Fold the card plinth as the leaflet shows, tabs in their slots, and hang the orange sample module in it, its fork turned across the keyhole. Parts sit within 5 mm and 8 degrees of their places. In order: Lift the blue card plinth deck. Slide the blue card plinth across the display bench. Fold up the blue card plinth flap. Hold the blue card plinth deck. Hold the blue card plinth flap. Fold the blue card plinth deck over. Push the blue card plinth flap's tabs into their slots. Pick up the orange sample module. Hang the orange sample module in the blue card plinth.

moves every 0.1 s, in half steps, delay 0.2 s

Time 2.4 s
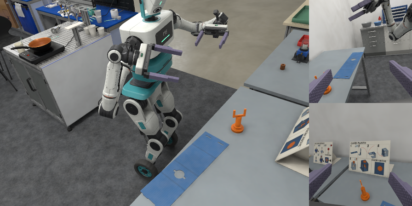C538 R516632473596527490481537409128e428686479 L562661570453521414413503548128e564684686

hold
B501500497
B503500490
B506500481
B509500472
B512500463
R498500499 B515499454
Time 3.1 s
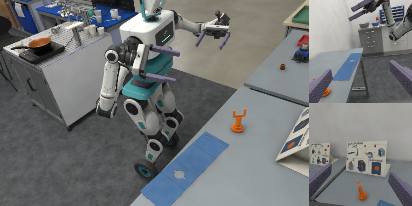C538 R510632468595527484474537411128e424686481 L562661563447521418416503554128e571684680

L499500497 B517499447
B519499440
B520499435
B522498430
R498500499 B523498426
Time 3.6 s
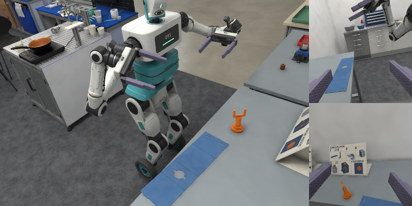C538 R490632458590527465457537418128e408686488 L561661540432521430429503570128e594684651

B524498423
B525499422
B525499422
B524498423
B524498424
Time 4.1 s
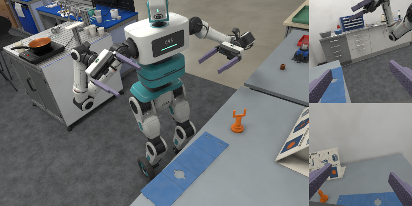C538 R459632451575527440435537434128e389686504 L550661508414521453453503588128e615684604

B523498427
L500500500500500500500 B521499432
B519499438
B518499444
B516499450
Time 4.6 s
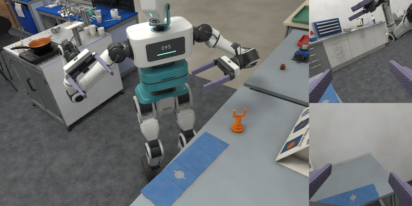C538 R429632452556527422419537454128e376686523 L532661482405521479479503598128e621684557

R501502498 B513499458
L502500501 B510500467
R502500501 B508500476
B505500485
R503500499 L502500501
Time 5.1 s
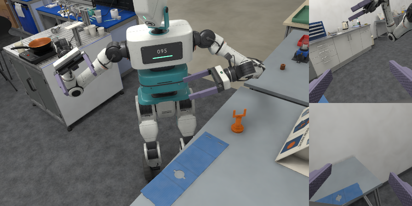C538 R413632457544527414413537467128e371686534 L520661471402521493494503600128e619684532

hold
hold
L501500498
hold
hold
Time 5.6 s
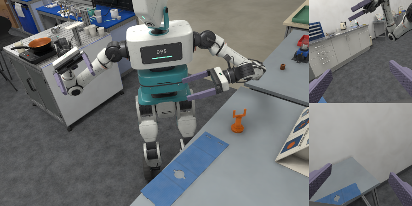C538 R412632457543527414413537468128e371686535 L519661470402521494494503600128e618684530

hold
R506498501497496505500 L499514484494494495500
R515494501493490510495 L499532463488486489496
R528490503488482519500 L503552437476476481500
R537486506484474528490 L511566413464468475493
R546484508478468534500 L518562404457466471500
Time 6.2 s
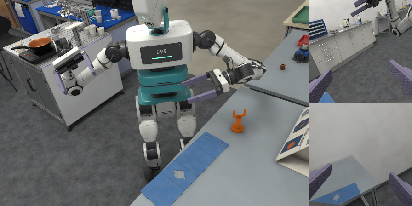C538 R415632457546526415413530462128e371685534 L519666464405526485487511599128e619684531

R550484508475464535494 L525550403451468468490
R550486508475462532500 L531530408445472467500
R550488508475462530493 L534514416440476467496
R552490509476460528500 L534498425437480465500
R552494509477460527492 L532484433435482464497
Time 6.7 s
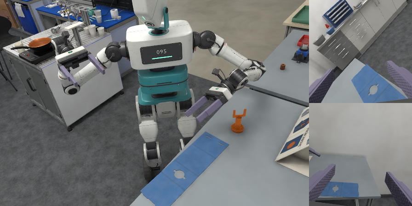C538 R428627459564526428427492432105e368679530 L526679438424534445472559576114e618685532

R550496508478460520500 L525472443433486463500
R551500506483458516491 L519460454432492461496
R552506500487458511500 L511454465431494460500
R552512495493458505488 L504450475431496460496
R552520491504460497500 L496450487433500456500
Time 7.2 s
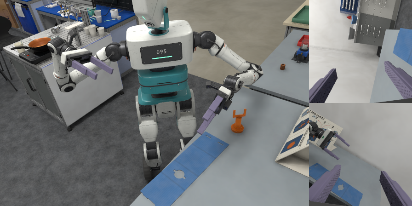C538 R444627461584530455466464413088e365670525 L532671422441510420499599513107e615690532

R548526484514464489488 L488448496432502454496
R546534476524470483500 L480454503433502454500
R544542471531476480489 L475462510433504454495
R540550466539484477500 L468470515435506451500
R534554464544490475490 L464478517436506449496
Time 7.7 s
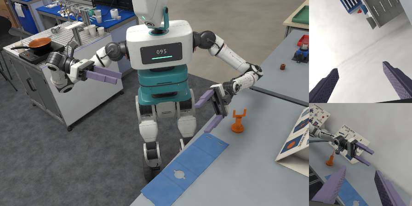C538 R456634456596526486492478403055e370671513 L529659421439485422536582456094e616687530

R529556461549494476500 L462488521436508449500
R528558458550498476492 L460500520436508449495
R525562456549504478500 L461512518437508447500
R519564458549508478500 L460520516439510448495
R518564457549512476500 L460530513440510447500
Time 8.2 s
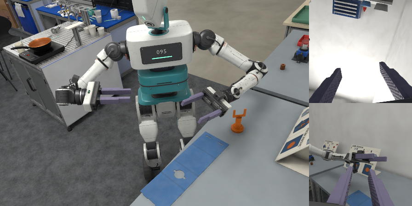C538 R465649446600504501500523403035e380684508 L519655426424475440558516420085e618679523

R516564456548514477500 L461540509442512447495
R514566455547516479500 L466548505443514448500
R511568456546520481500 L468554501443514448495e485484463
R509570455543524482500 L468562497443516448500
R507570456541524485500 L471568494446518447500
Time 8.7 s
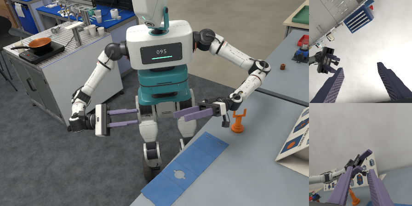C538 R470668433598485486499565424035e386696515 L508666428408489462537443427070e616673513

R506572458539526489500 L475570492448522448500
R506576463538528492500 L476574490452524448500
R508580468537528499500 L477576488454526449500
R508580475534528504500 L480576487456530450500
R506574488529524508500 L483576489460532450500
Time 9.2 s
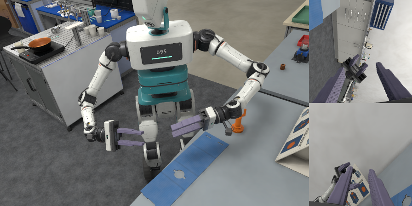C538 R472688422589485456493589456035e389702524 L500686426404522480486407465070e607667500

R506564496524518510500 L485576490465534450500
R504544500516512508500 L488572494469536450500
R504526502511506505500 L490570497471536451500
L494564499476536451500
R500502500 L496558498478538451500
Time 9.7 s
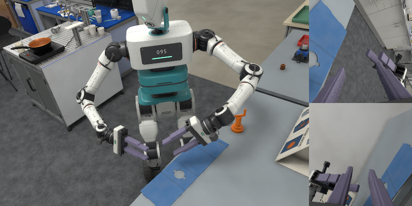C538 R474705420580502440481596479035e384699526 L496707424420560496440421511070e592660486

L500552500481538450500
L504544502484536449500
L509534500484534449500
L512526499486534448500
L513514500488530449500
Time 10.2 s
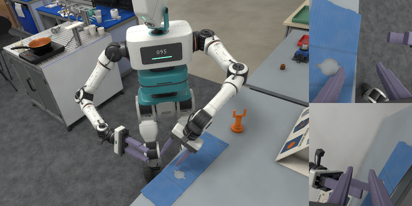C538 R474706420580504439481596480035e384699526 L496721424457590505423460550070e571650477

L512504499488526453500
L510498498491518466500
L507496499495510479500
L504498500498504490500
L500500500499502497500
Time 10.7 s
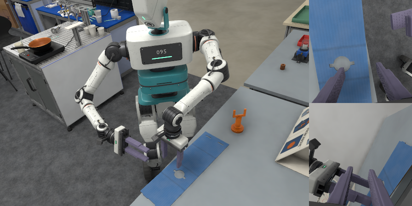C538 R474706420580504440481596480035e384698526 L500723424498600500429499571070e554643475

hold
hold
R501502503500502500500 L498510499500500500497
R501502503500504500500 L495520497
R501502503500506500500 L494532495502502501500
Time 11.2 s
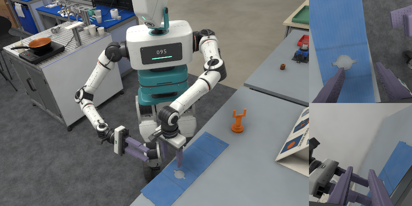C538 R474706420579504439481596480035e384699526 L500724424500600500430500571070e553644475

R501504503500506500500 L492542494504502502497
R499506502500504500500 L494542495
R501504503498504499500 L496534498
R501502503498506499500 L498522499
R501502503 L498514499
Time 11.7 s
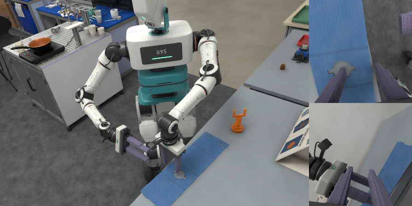C538 R474707420577503436480596481035e384700528 L498733422499600502430498572064e547651476

R500502500500502500500
hold
L500504500
L500504500501500503481
R500500500
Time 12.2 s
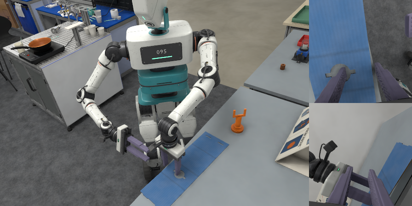C538 R474707421575503434480596481035e384700529 L498735422500600501430499572064e547651476

hold
hold
hold
hold
hold
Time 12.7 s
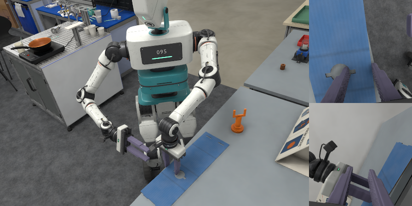C538 R474707421575503434480596481035e384700529 L498735422499600501430499572050e547651476

hold
L496496503499502502500
L496484503495502504500
L502462501488500510500
R503500499 L505442503483498516500
R511500492 L508432506481498519500
R521500481 L507434508482500518500e582454511
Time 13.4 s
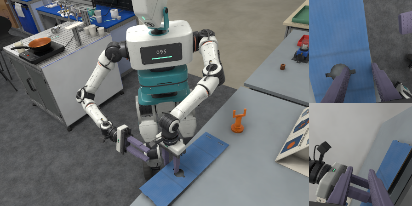C538 R474707421575503434480596481035e384700529 L498728422492599492430500572050e560645475

R533502470 L504450509488502514500e559464512
R544502462 L505468507493502510500
R547504457 L503486504497500505500
R545500460 L500494500
R530494477
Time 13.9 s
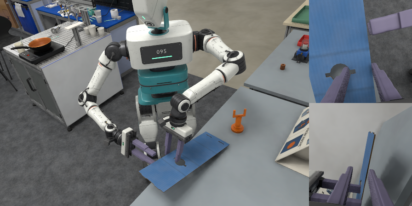C538 R483708413575503434480596481035e391701518 L500716424480596481431500572050e575637478

R514490491 L499502502500500500514
R503492499 L499500502
hold
hold
R500500500
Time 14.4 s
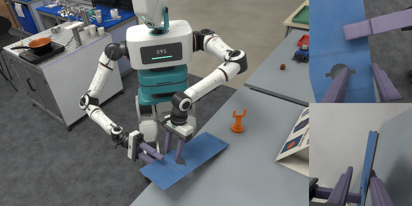C538 R489706409575503434480596481035e393700513 L500716424480596481431500572050e575637478

hold
L500498500
L504488502
L510476507
L529470522500494500500
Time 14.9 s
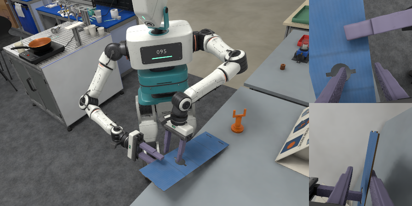C538 R489706409575503434480596481035e393700513 L500715424480596481431500572064e575636478

L552474538497490501500
L571490550496486503500
L580504555498482504500
L583510556499482502500
L583510556497482501500
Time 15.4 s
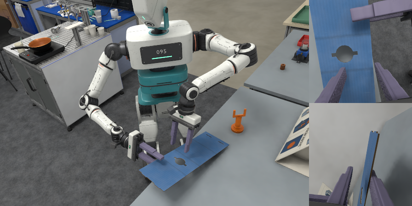C538 R489706409575503434480596481035e393700513 L513710434480595477424500565064e593632486

L582510558497480501500
L582512558499480502500e573500567
L582516556499482502500
L575524550499484502500
L553542536500488500500
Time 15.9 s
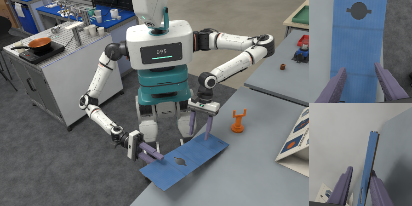C538 R489706409575503434480596481035e392700513 L536713450483594470414500550064e615633504

L529560522500494500500
L512562508
L504554502e496518491
L500546500e493512487
L500538500
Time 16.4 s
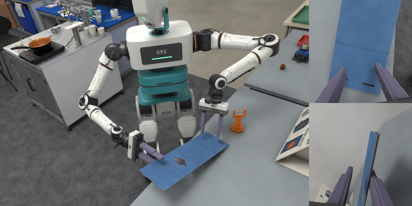C538 R489706409575503434480596481035e392700513 L546726457484594469410500544064e620640510

L500532500
L502528501
L504516502501498498500
L503510504
hold
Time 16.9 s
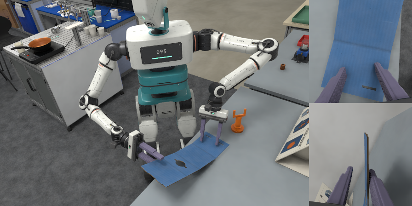C538 R489706409575503434480596481035e392700513 L546734456484593468410500544063e619643508

hold
hold
hold
R503498499
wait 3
R512494508493504505500
R524484519484508510496
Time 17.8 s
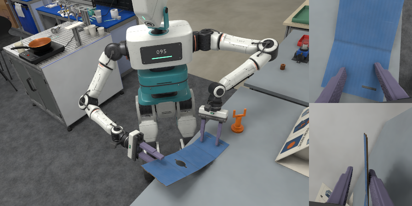C538 R489706409575503434480596481035e392700513 L546734456485593468410500543064e619643508

R539472534473512518500
R552462547462514525494
R556458553459516528500
R558460557457516527500
R562466559455516526500
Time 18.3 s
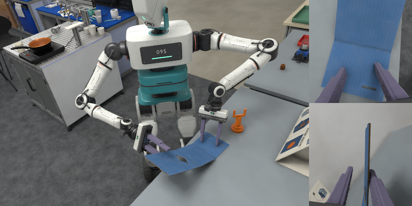C538 R498699418567497426461584461031e390694507 L546734456485593468410500543064e619643508

R562472559455514526497
R564478560453512525500
R564484560453510525497
R564490560453506525500
R563492557456504525496
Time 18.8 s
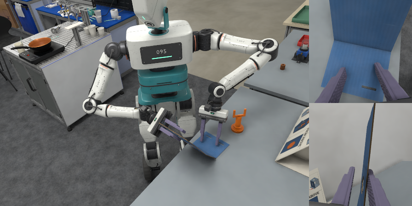C538 R515691434559479422437548439024e404703506 L546734456485593468410500543063e619643508

R558494550459504524500e542512492
R550496542464502522500e533504488
R539498529473500518500
R525500517483500511480
R512500508
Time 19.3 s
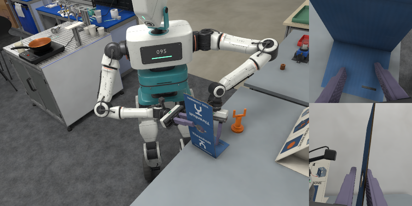C538 R531688449563463432427504431020e415706505 L546734456485593468410500543063e619643508

hold
R501500498
hold
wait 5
R501502498 L505502507
R501504498 L511494513
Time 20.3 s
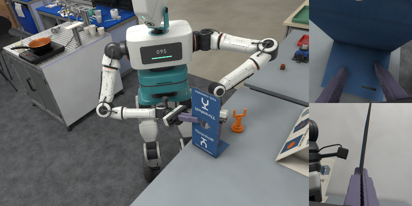C538 R533688450564463433428500431003e415707505 L546734456485593468410500543063e619643508

L519474519
L527452523500502500487
L531442527
L535436529500500500473
R502504501499500502500 L543424531
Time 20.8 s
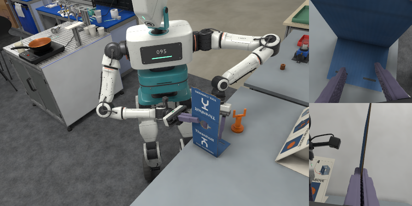C538 R533688450564463433428500431003e415707504 L552725462484594468410500544064e625640518

R502504501498500504500 L550414535500502500460
R504504502495500506500 L557406538497504501480
R504504505494500508500 L561398538497504501486
R504504505493500510500 L560394536497506501500
R504504505490500511500 L557394534497506501491
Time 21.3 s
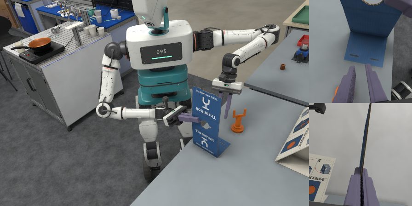C538 R533688450565463434428495431003e415706504 L566700472483593466411500545009e633640545

R504504505489500512500 L548398529499506502500
R506506505488500514500 L538402522498506504500
R508506506485500517500 L524410510496506503500
R511508510479500523500 L505416498495508502500
R517512515466500536500 L479420476494510504500
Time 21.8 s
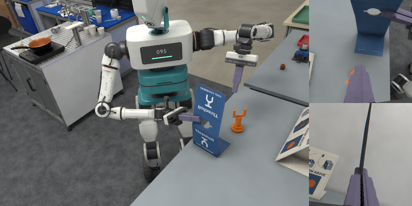C538 R535689452570463438429479433003e414705503 L578672479478591463414500551000e633644557

R521518520455500549500 L457426457493512505500
R519520516458500546500e482476477 L448444448493510505500e492446442
R513520514467498537500e487480482 L448466448494508504500
R507514508479498523500 L456506455
R504510502492500512500 L463546463
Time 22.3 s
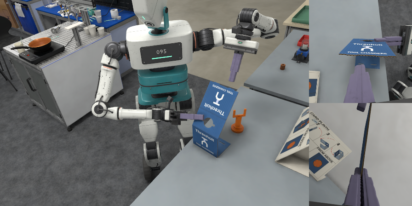C538 R540692457582472450447432449003e411700498 L566655467471587460419500559000e632631543

R502506501497500505500 L476564476
R500506500498500504500 L491568491499498502500
R500506500497500505500 L512562511503494499500
R502506501497500505500 L529554526504490497500
R503506504497500505500 L529556526505488496500
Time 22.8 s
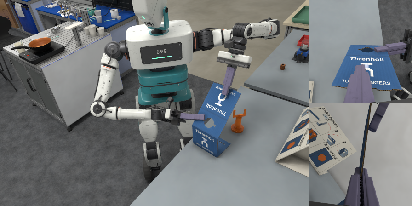C538 R540693457583474452450428452003e410700498 L563670464472588461418500558000e632633541

R503506504497500505500 L523562521506488496500
R504506502495500506500 L515566514509490496500
R504508505495500506500 L509568509509490496500
R504508505494500508500 L503570504506490496500
R506510505492500512500 L496570498506490496500
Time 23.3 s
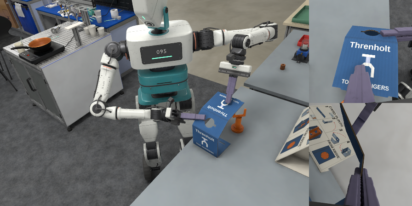C538 R541694458585477454456421458003e410699497 L568689469480591464412500547000e633639547

R508512506486500515500 L494566495505490498500
R509516509481500519500 L493562492505492498500
R509518509478500525500 L491560491505494498500e495492470
R509520509477500527500 L489556490503496499500
R507522508476500526500 L488552489501496498500
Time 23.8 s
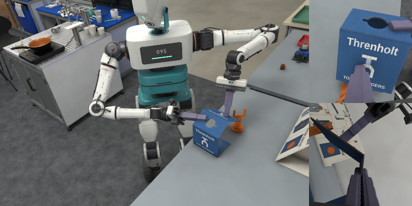C538 R543697459589484456470409471003e409697495 L567706468485593467409500541000e633639541

R505522507476500526500 L486550488
R504518505480500521500 L485542486502500501500
R503514504487500516500 L484536483
R503510504494500508500 L482526482
R503506504498498504500 L482516482
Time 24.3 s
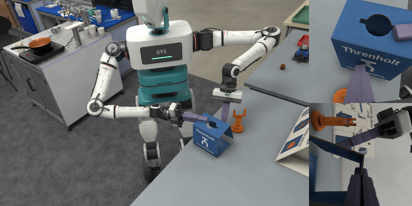C538 R544701460591496458492401492003e409691489 L563718464486593467408500539000e630639532

L485510486
L489506490
hold
hold
hold
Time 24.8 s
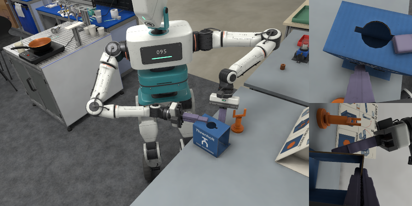C538 R544702460591497458494400494003e409690489 L560720461486593467408500539000e628639526

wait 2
R501504503500498500500 L500504500
R501506503498500504500 L500506500
R503506504498500504500 L501506498
R503506504498498504500 L501506498
R502506501498498504500 L501506498
R502506501498498504500 L501506498
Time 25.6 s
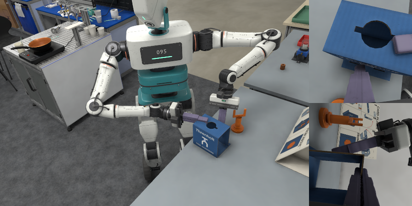C538 R544702461591498458497400497003e409689488 L560721461486593467408500539000e629640526

R501506503498500504500e503488490 L500506500
R501508503497500505500e505482487 L500506500
Re503486490
R500508500498498504500
hold
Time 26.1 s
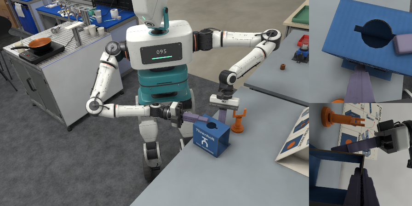C538 R544702461591499458499400499003e410686486 L560723461486593467408500539000e628640525

hold
R499506502503500499500 L500496500
R499504502506500496500 L502494501
R500502500506500496500 L502494501
L500494500
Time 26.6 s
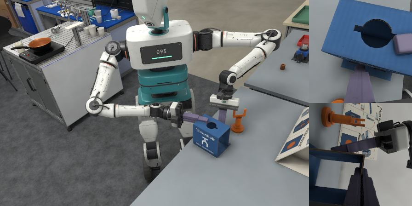C538 R544702461591499458498400498003e410687486 L560722462486593467408500539000e629640526

R501504503504498497500
hold
hold
R502506501501500503500
R501506503498500504500 L499502497
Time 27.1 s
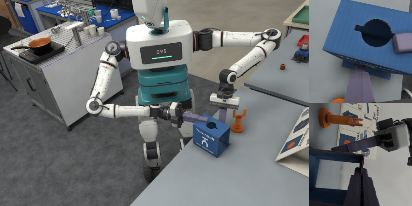C538 R544702461591498458496400496003e409687487 L560721462486594467408500539000e629639526

R501506503 L501504498
R501506503498498504500 L501504498
R501508503497498505500 L500506500
R501506503498498504500 L500506500
hold
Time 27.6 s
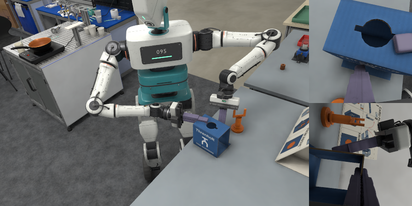C538 R544702461591499458499400499003e410686486 L560722462486593467408500539000e629640526

R499506502
hold
hold
R500500500500500500500
hold
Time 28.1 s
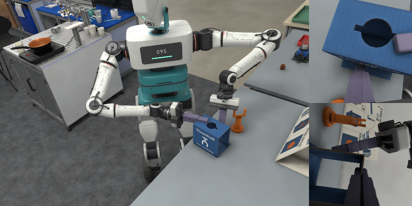C538 R544703461591500459500400500003e410686486 L560723462486593467408500539000e629640526

hold
hold
R500500500500500500526
hold
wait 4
R497500501 L502498501
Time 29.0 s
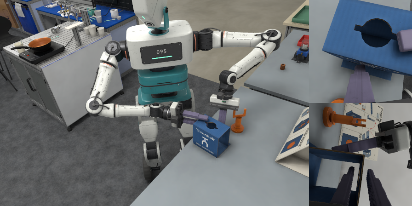C538 R544703461591500459500400500029e410686486 L560723462486593467408500539000e629640526

R488504505 L504490506
R475504514502500501500 L507474513
R458500525503500499500 L511452522
R445498532505498498500 L516434526501496498500
R446498540515496497500 L519424528505486498500
R458494537527492496500 L524424524508472497500
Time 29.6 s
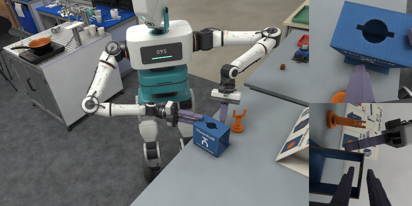C538 R535703466591501459500400497029e401685490 L563712466487593467407500538000e631639533

R484492526539488493500 L524436515511458497500
R506490514549486492500 L523448507513450496525
R512488511553484493500 L521454502512448495500e483462462
R511486513553484493504 L519456503507446495540e485462468
R511488514551484493500 L517462506505446496540e485468472
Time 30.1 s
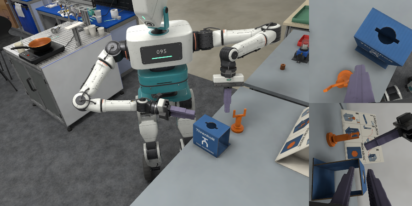C538 R531701472595509471496409459029e393680491 L569695470501596473400501500006e630632531

R510488512551484493511 L515470506505446496540
R510490512553484493500 L513478505502446496539
R510488512551484493518 L513486505499448497540
R511488513551484493500 L512494506497448496529
R511490514553484493509 L510502507497446496522
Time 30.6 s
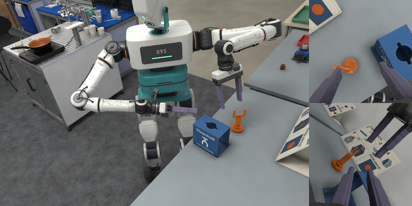C538 R534697476599512492501441419045e394678490 L573687471517597480414505450106e626626524

R509490514553484493500 L511510510497446496500
R510492512550486494507 L511518510495448497500e488488485
R510492512550486494500 L511524510495448497500e489490486
R508492511551486493507 L510526512495448497500e493502483
R508492511549486492500 L509530514493450496500e495508484
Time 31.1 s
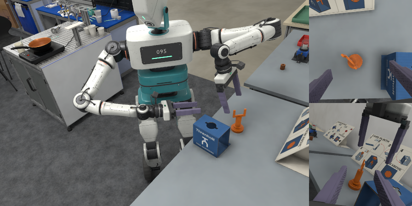C538 R537695480599505512512488401061e398681489 L576691474528595488450504413128e623623519

R509494509541488494500 L508528511493458496500e496508487
R505496507529490497500 L507520508496470498500e497504492
R503498504517494498500 L504512505498482499500
hold
R500500500503500499503
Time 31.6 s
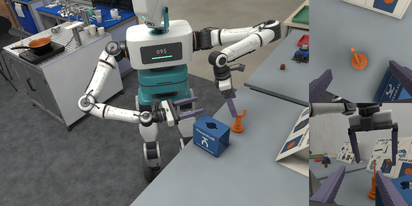C538 R539693482597494522523521405068e402684488 L578697476533594495483500401128e621624516

R500500500500500500500
hold
hold
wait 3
R499500502
hold
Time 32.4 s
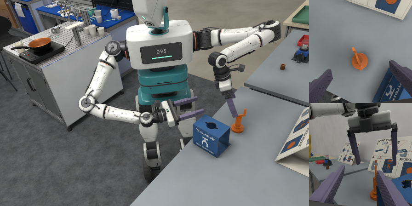C538 R539693482597493522523521405071e402684488 L578697477533594495483501401128e621624516

hold
L505512503
L511528505499500502500
L518548505
L523562503
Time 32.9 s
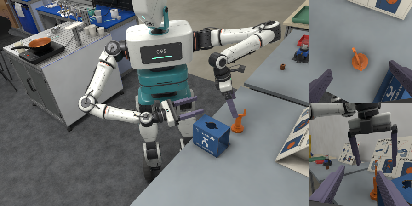C538 R538693482597494522523521405071e402684489 L579700477533594495483500401128e623626517

L525570499
L524568497
L517552498
L512534499
L505516498e503500504
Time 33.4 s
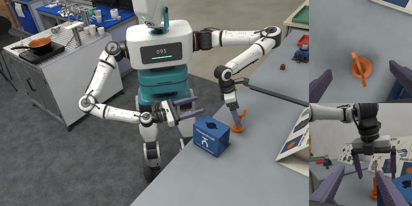C538 R539693482597494522523521405071e402684489 L586717477533594495483500401128e625634519

hold
hold
hold
L503506499498498499467
L504512500500498500460
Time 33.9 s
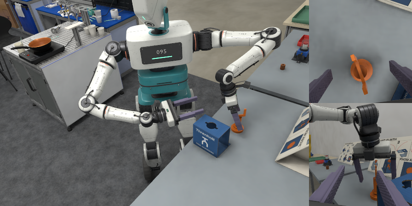C538 R539693482597494522523521405071e402684488 L586719477532594494483500401128e625634519

L504518500500500500460
L507522499500502500460
L507520499500500500460
L505514498500500500460
L503508499500500500460
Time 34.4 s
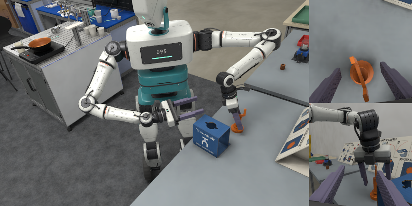C538 R539693482597494522523521405071e402684488 L588725477533594494484500401080e626636519

L500502500500500500469
L500500500
hold
hold
hold
hold
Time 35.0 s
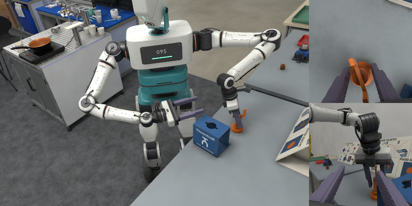C538 R539693482597494522523521405071e402684488 L588725477533594494483500401039e626637519

hold
L500500500500500500496
hold
L500500500500500500496
hold
L500500500500500500496
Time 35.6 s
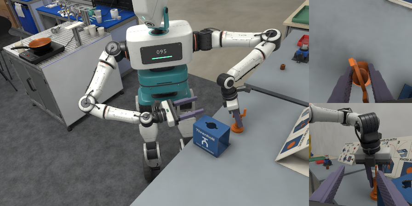C538 R539693482597494522523521405071e402684488 L588725477533594494483500401030e626637519

hold
L500500500500500500496
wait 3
R501498503507498499500 L500486500
R503496504517496498500 L500470500
R504494505529492497500 L497448501499500502500
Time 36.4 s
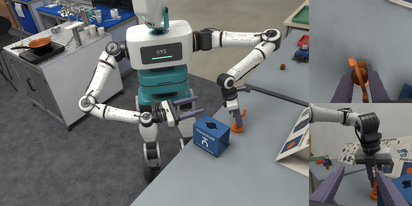C538 R539693482597493522523522405071e402685488 L588725477533594494483500401027e626636520

R505490507539488495503 L493428501499504506500
R505488507546486494500e521510498 L479424505498510521500
R507486508547486493505e523512498 L466428509497518537500
R508486506547488493500 L456436511497522546500
R508488506547488495500 L453442512495524549500
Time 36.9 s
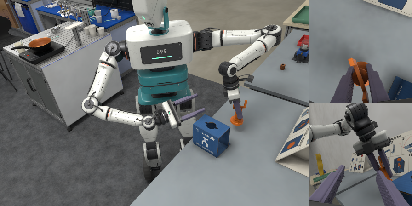C538 R540690484594480527533551421072e407688488 L585708477521597491478496403027e630634533

R506488505547486495500 L452444511495524549500
R506488505547486493503 L452442514497524550500
R507488504547486493500 L452442516496524552500
R507488504546488494500 L452440516494524551500
R507488504543488495500e516514508 L454442515495524549500
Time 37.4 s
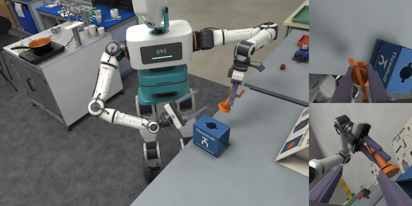C538 R542687485588460526547579461079e414693490 L570689482466593488461474411027e634641551

R504490502539488495500e515512506 L459444515497522546500
R504494502529492497500e511512505 L469458511497516532500
R502496501519496498500 L480474508499510520500
L491488504499504511500
hold
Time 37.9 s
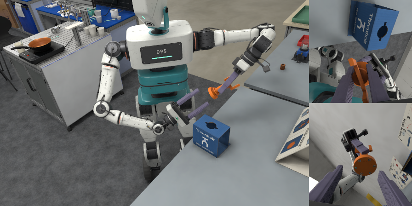C538 R543684486584450519552585490079e417697492 L561677485436576493459457420027e633644556

R500500500500500500500 L500500500
hold
R502500501
R508496502
R514490503498500499500
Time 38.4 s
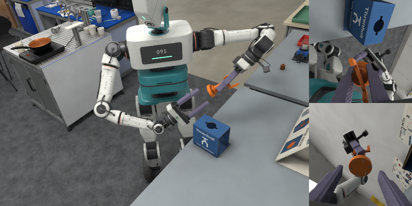C538 R543684486584450519552585493079e417697492 L560676485433574493459456420027e633645557

R524484506498498499500
R532480508498498499495
R532480508
R529484506
R519488503
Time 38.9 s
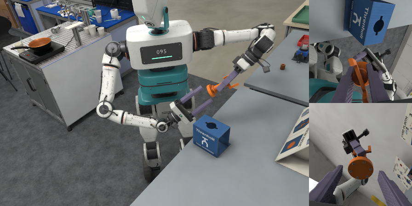C538 R549680488584449520553584492079e422697491 L560676485433574493459456420027e633644557

R510494503500500500496
hold
R502500501
R500500500502500501495
hold
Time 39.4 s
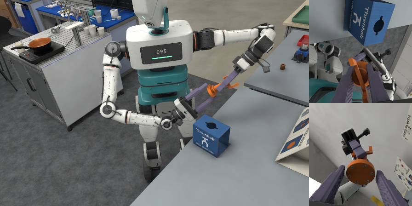C538 R553678488584449520553584492070e425697490 L560676485433574493459456420027e633644557

R500500500500500500495
hold
R500500500500500500495
hold
hold
hold
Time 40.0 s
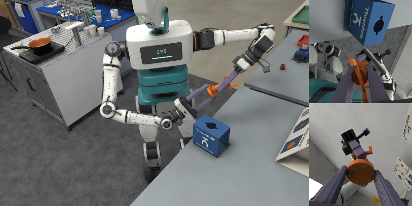C538 R553678488584449520553584493061e425697490 L560676485433574493459456420027e633645557

L500500500500500500531
hold
hold
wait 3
R495502502 L510494498500500500504
R483510502 L529482497
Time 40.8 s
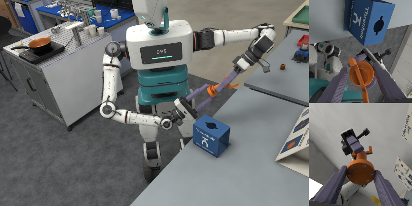C538 R553678488584449520553585493061e425697490 L561676485433574493459456420062e633645557

R473514500502502505500 L547464497
R465514493509504514500 L557448498
R472502484519508523500e436478501 L560440502
R492484471527512534500 L556440504
R507472465529512540500 L545450505502502501503
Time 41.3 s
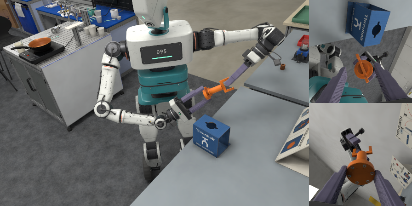C538 R546681487590457513543590498061e413695492 L573665485433574493460456420062e633644557

R509470464531512541500 L529468504
R509472464531514541500 L515484501
R508472466531514541500 L506494501
R506474467533514542500
R506476467532514543500 L501500498
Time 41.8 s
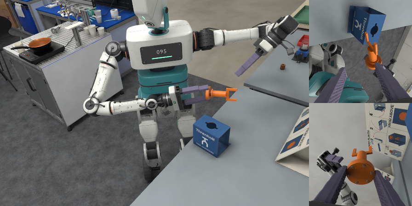C538 R549673477600495493507597523061e407687487 L581657485433574494459456420065e634643555

R504480466530514542500
R503482468531514541500
R503484468531514541500
R502486470530514542500
R499490470530514542500
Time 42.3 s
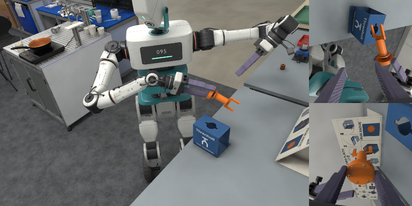C538 R550667468592538486475581553061e417667473 L581657485433574494459456420065e634642555

R499494472532514543500
R498496474533514542500
R498500474531514541500
R498506474529514540500
R497508476530514542500
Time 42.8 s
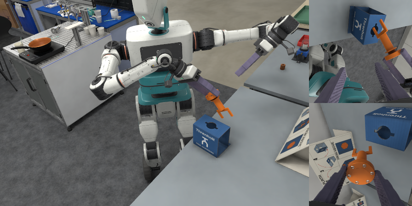C538 R549665461566574493457546578061e435644468 L581657485433574494459456420065e634642555

R497508476529514540500
R497508476527514539500
R497508480522512532500
R497504487514508521500
R497502492508504511500
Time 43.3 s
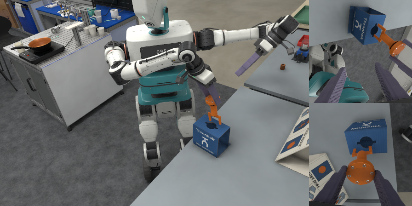C538 R548667455535593511457505590061e459631472 L581657485433574494459456420065e634642555

R498500495503502504500
R499500497
hold
hold
R501504498
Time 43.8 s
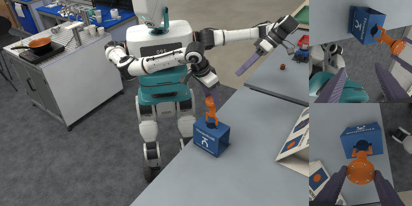C538 R548668454530594514459500591061e463629474 L581657485433574494459456420065e634642555

R499510497500502500500
R499516497
R498520499
R500520500
R500518500
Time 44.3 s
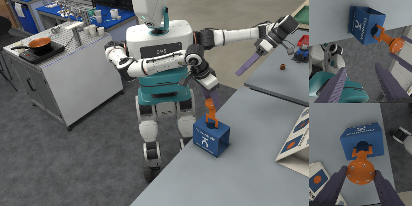C538 R548671454531594513460500591061e462632473 L581657485433574494459456420065e634642555

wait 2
R500500500
hold
R500502500
R500510500
R500524500
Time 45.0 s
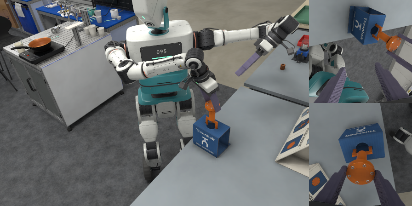C538 R548673454531594513460500591061e462633473 L581657485433574494459456420065e634642555

R500540500
R500554500e488522494
R500558500e488526494
R498558499
R500558500
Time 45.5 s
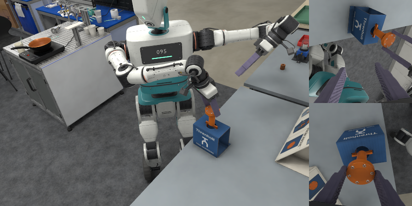C538 R548685454531594513460500591061e459639471 L581657485433574494459456420065e634642555

R500554500
R500540500
R500528500
R500520500
R498516499500502500500
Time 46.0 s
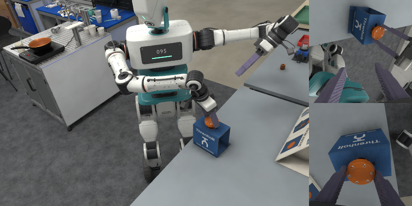C538 R548698454531594513459500591061e458647471 L581657485433574494459456420065e634642555

R498508499500510500500
R500502500500520500500
R502500501500534500500
R501500498500550500500
R499500497500558500500e483488494
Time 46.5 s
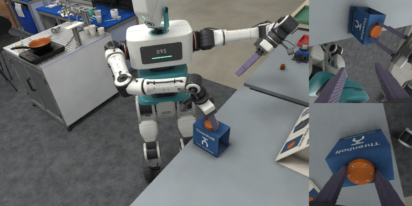C538 R548701454532594510470500596061e455648470 L581657485433574494459456420065e634642555

R501498498500560500500
R501498498502562501500
R500500500502562501500
R498500499500562500500
R498500499500562500500
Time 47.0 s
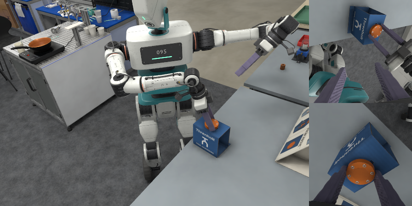C538 R548701453532594491527500596061e453646470 L581657485433574494459456420065e634643555

R498500499500562500500
R498500499500562500500
R500498500500560500500e533484510
R499500497500556500500
R498500499500542500500
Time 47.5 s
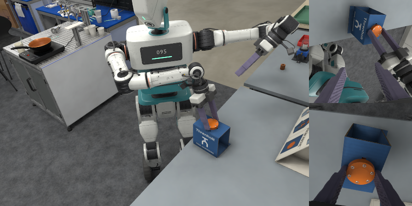C538 R547701453521594474577500564061e459643471 L581657485433574494459456420065e634642555

R500500500500526500500
R500500500
R498502499500502500500
R500502500
hold
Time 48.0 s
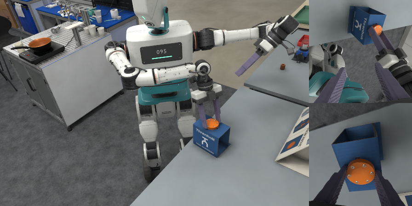C538 R547701452513594469591501541061e464642473 L581657485433574494459456420065e634642555

hold
hold
R500500500500500500524
hold
hold
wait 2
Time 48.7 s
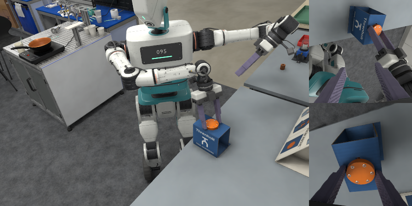C538 R547701452513594469591501541085e464642473 L581657485433574494459456420065e634642555

hold
R499496502
R497486505
R495470509500500500505
R493452514
R492438520
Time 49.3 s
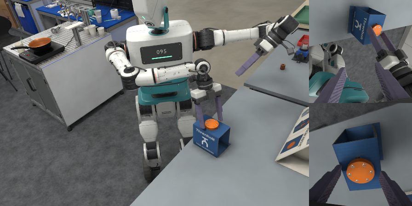C538 R547697454513594469591501541085e463641473 L581657485433574494459456420065e634642555

R490428524e496458503
R491436522e498462504
R493456514e496476503
R496476507e501484503
hold
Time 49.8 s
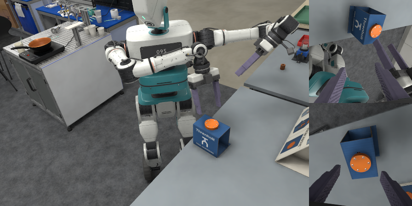C538 R545681459513594469591500541090e462632473 L581657485433574494459456420065e634642555

hold
hold
hold
hold
hold
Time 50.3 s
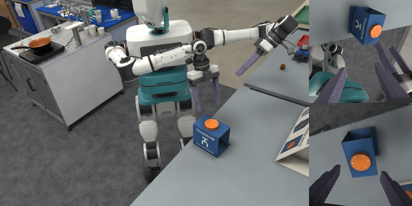C538 R544680459513594469591501541090e462631474 L581657485433574494459456420065e634642555

hold
hold
hold
hold
hold
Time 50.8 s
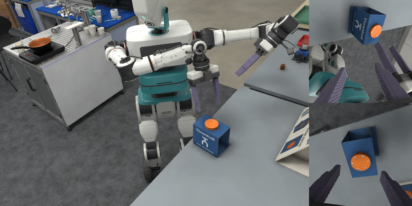C538 R544680459513594469591501541090e462631474 L581657485433574494459456420065e634642555

done
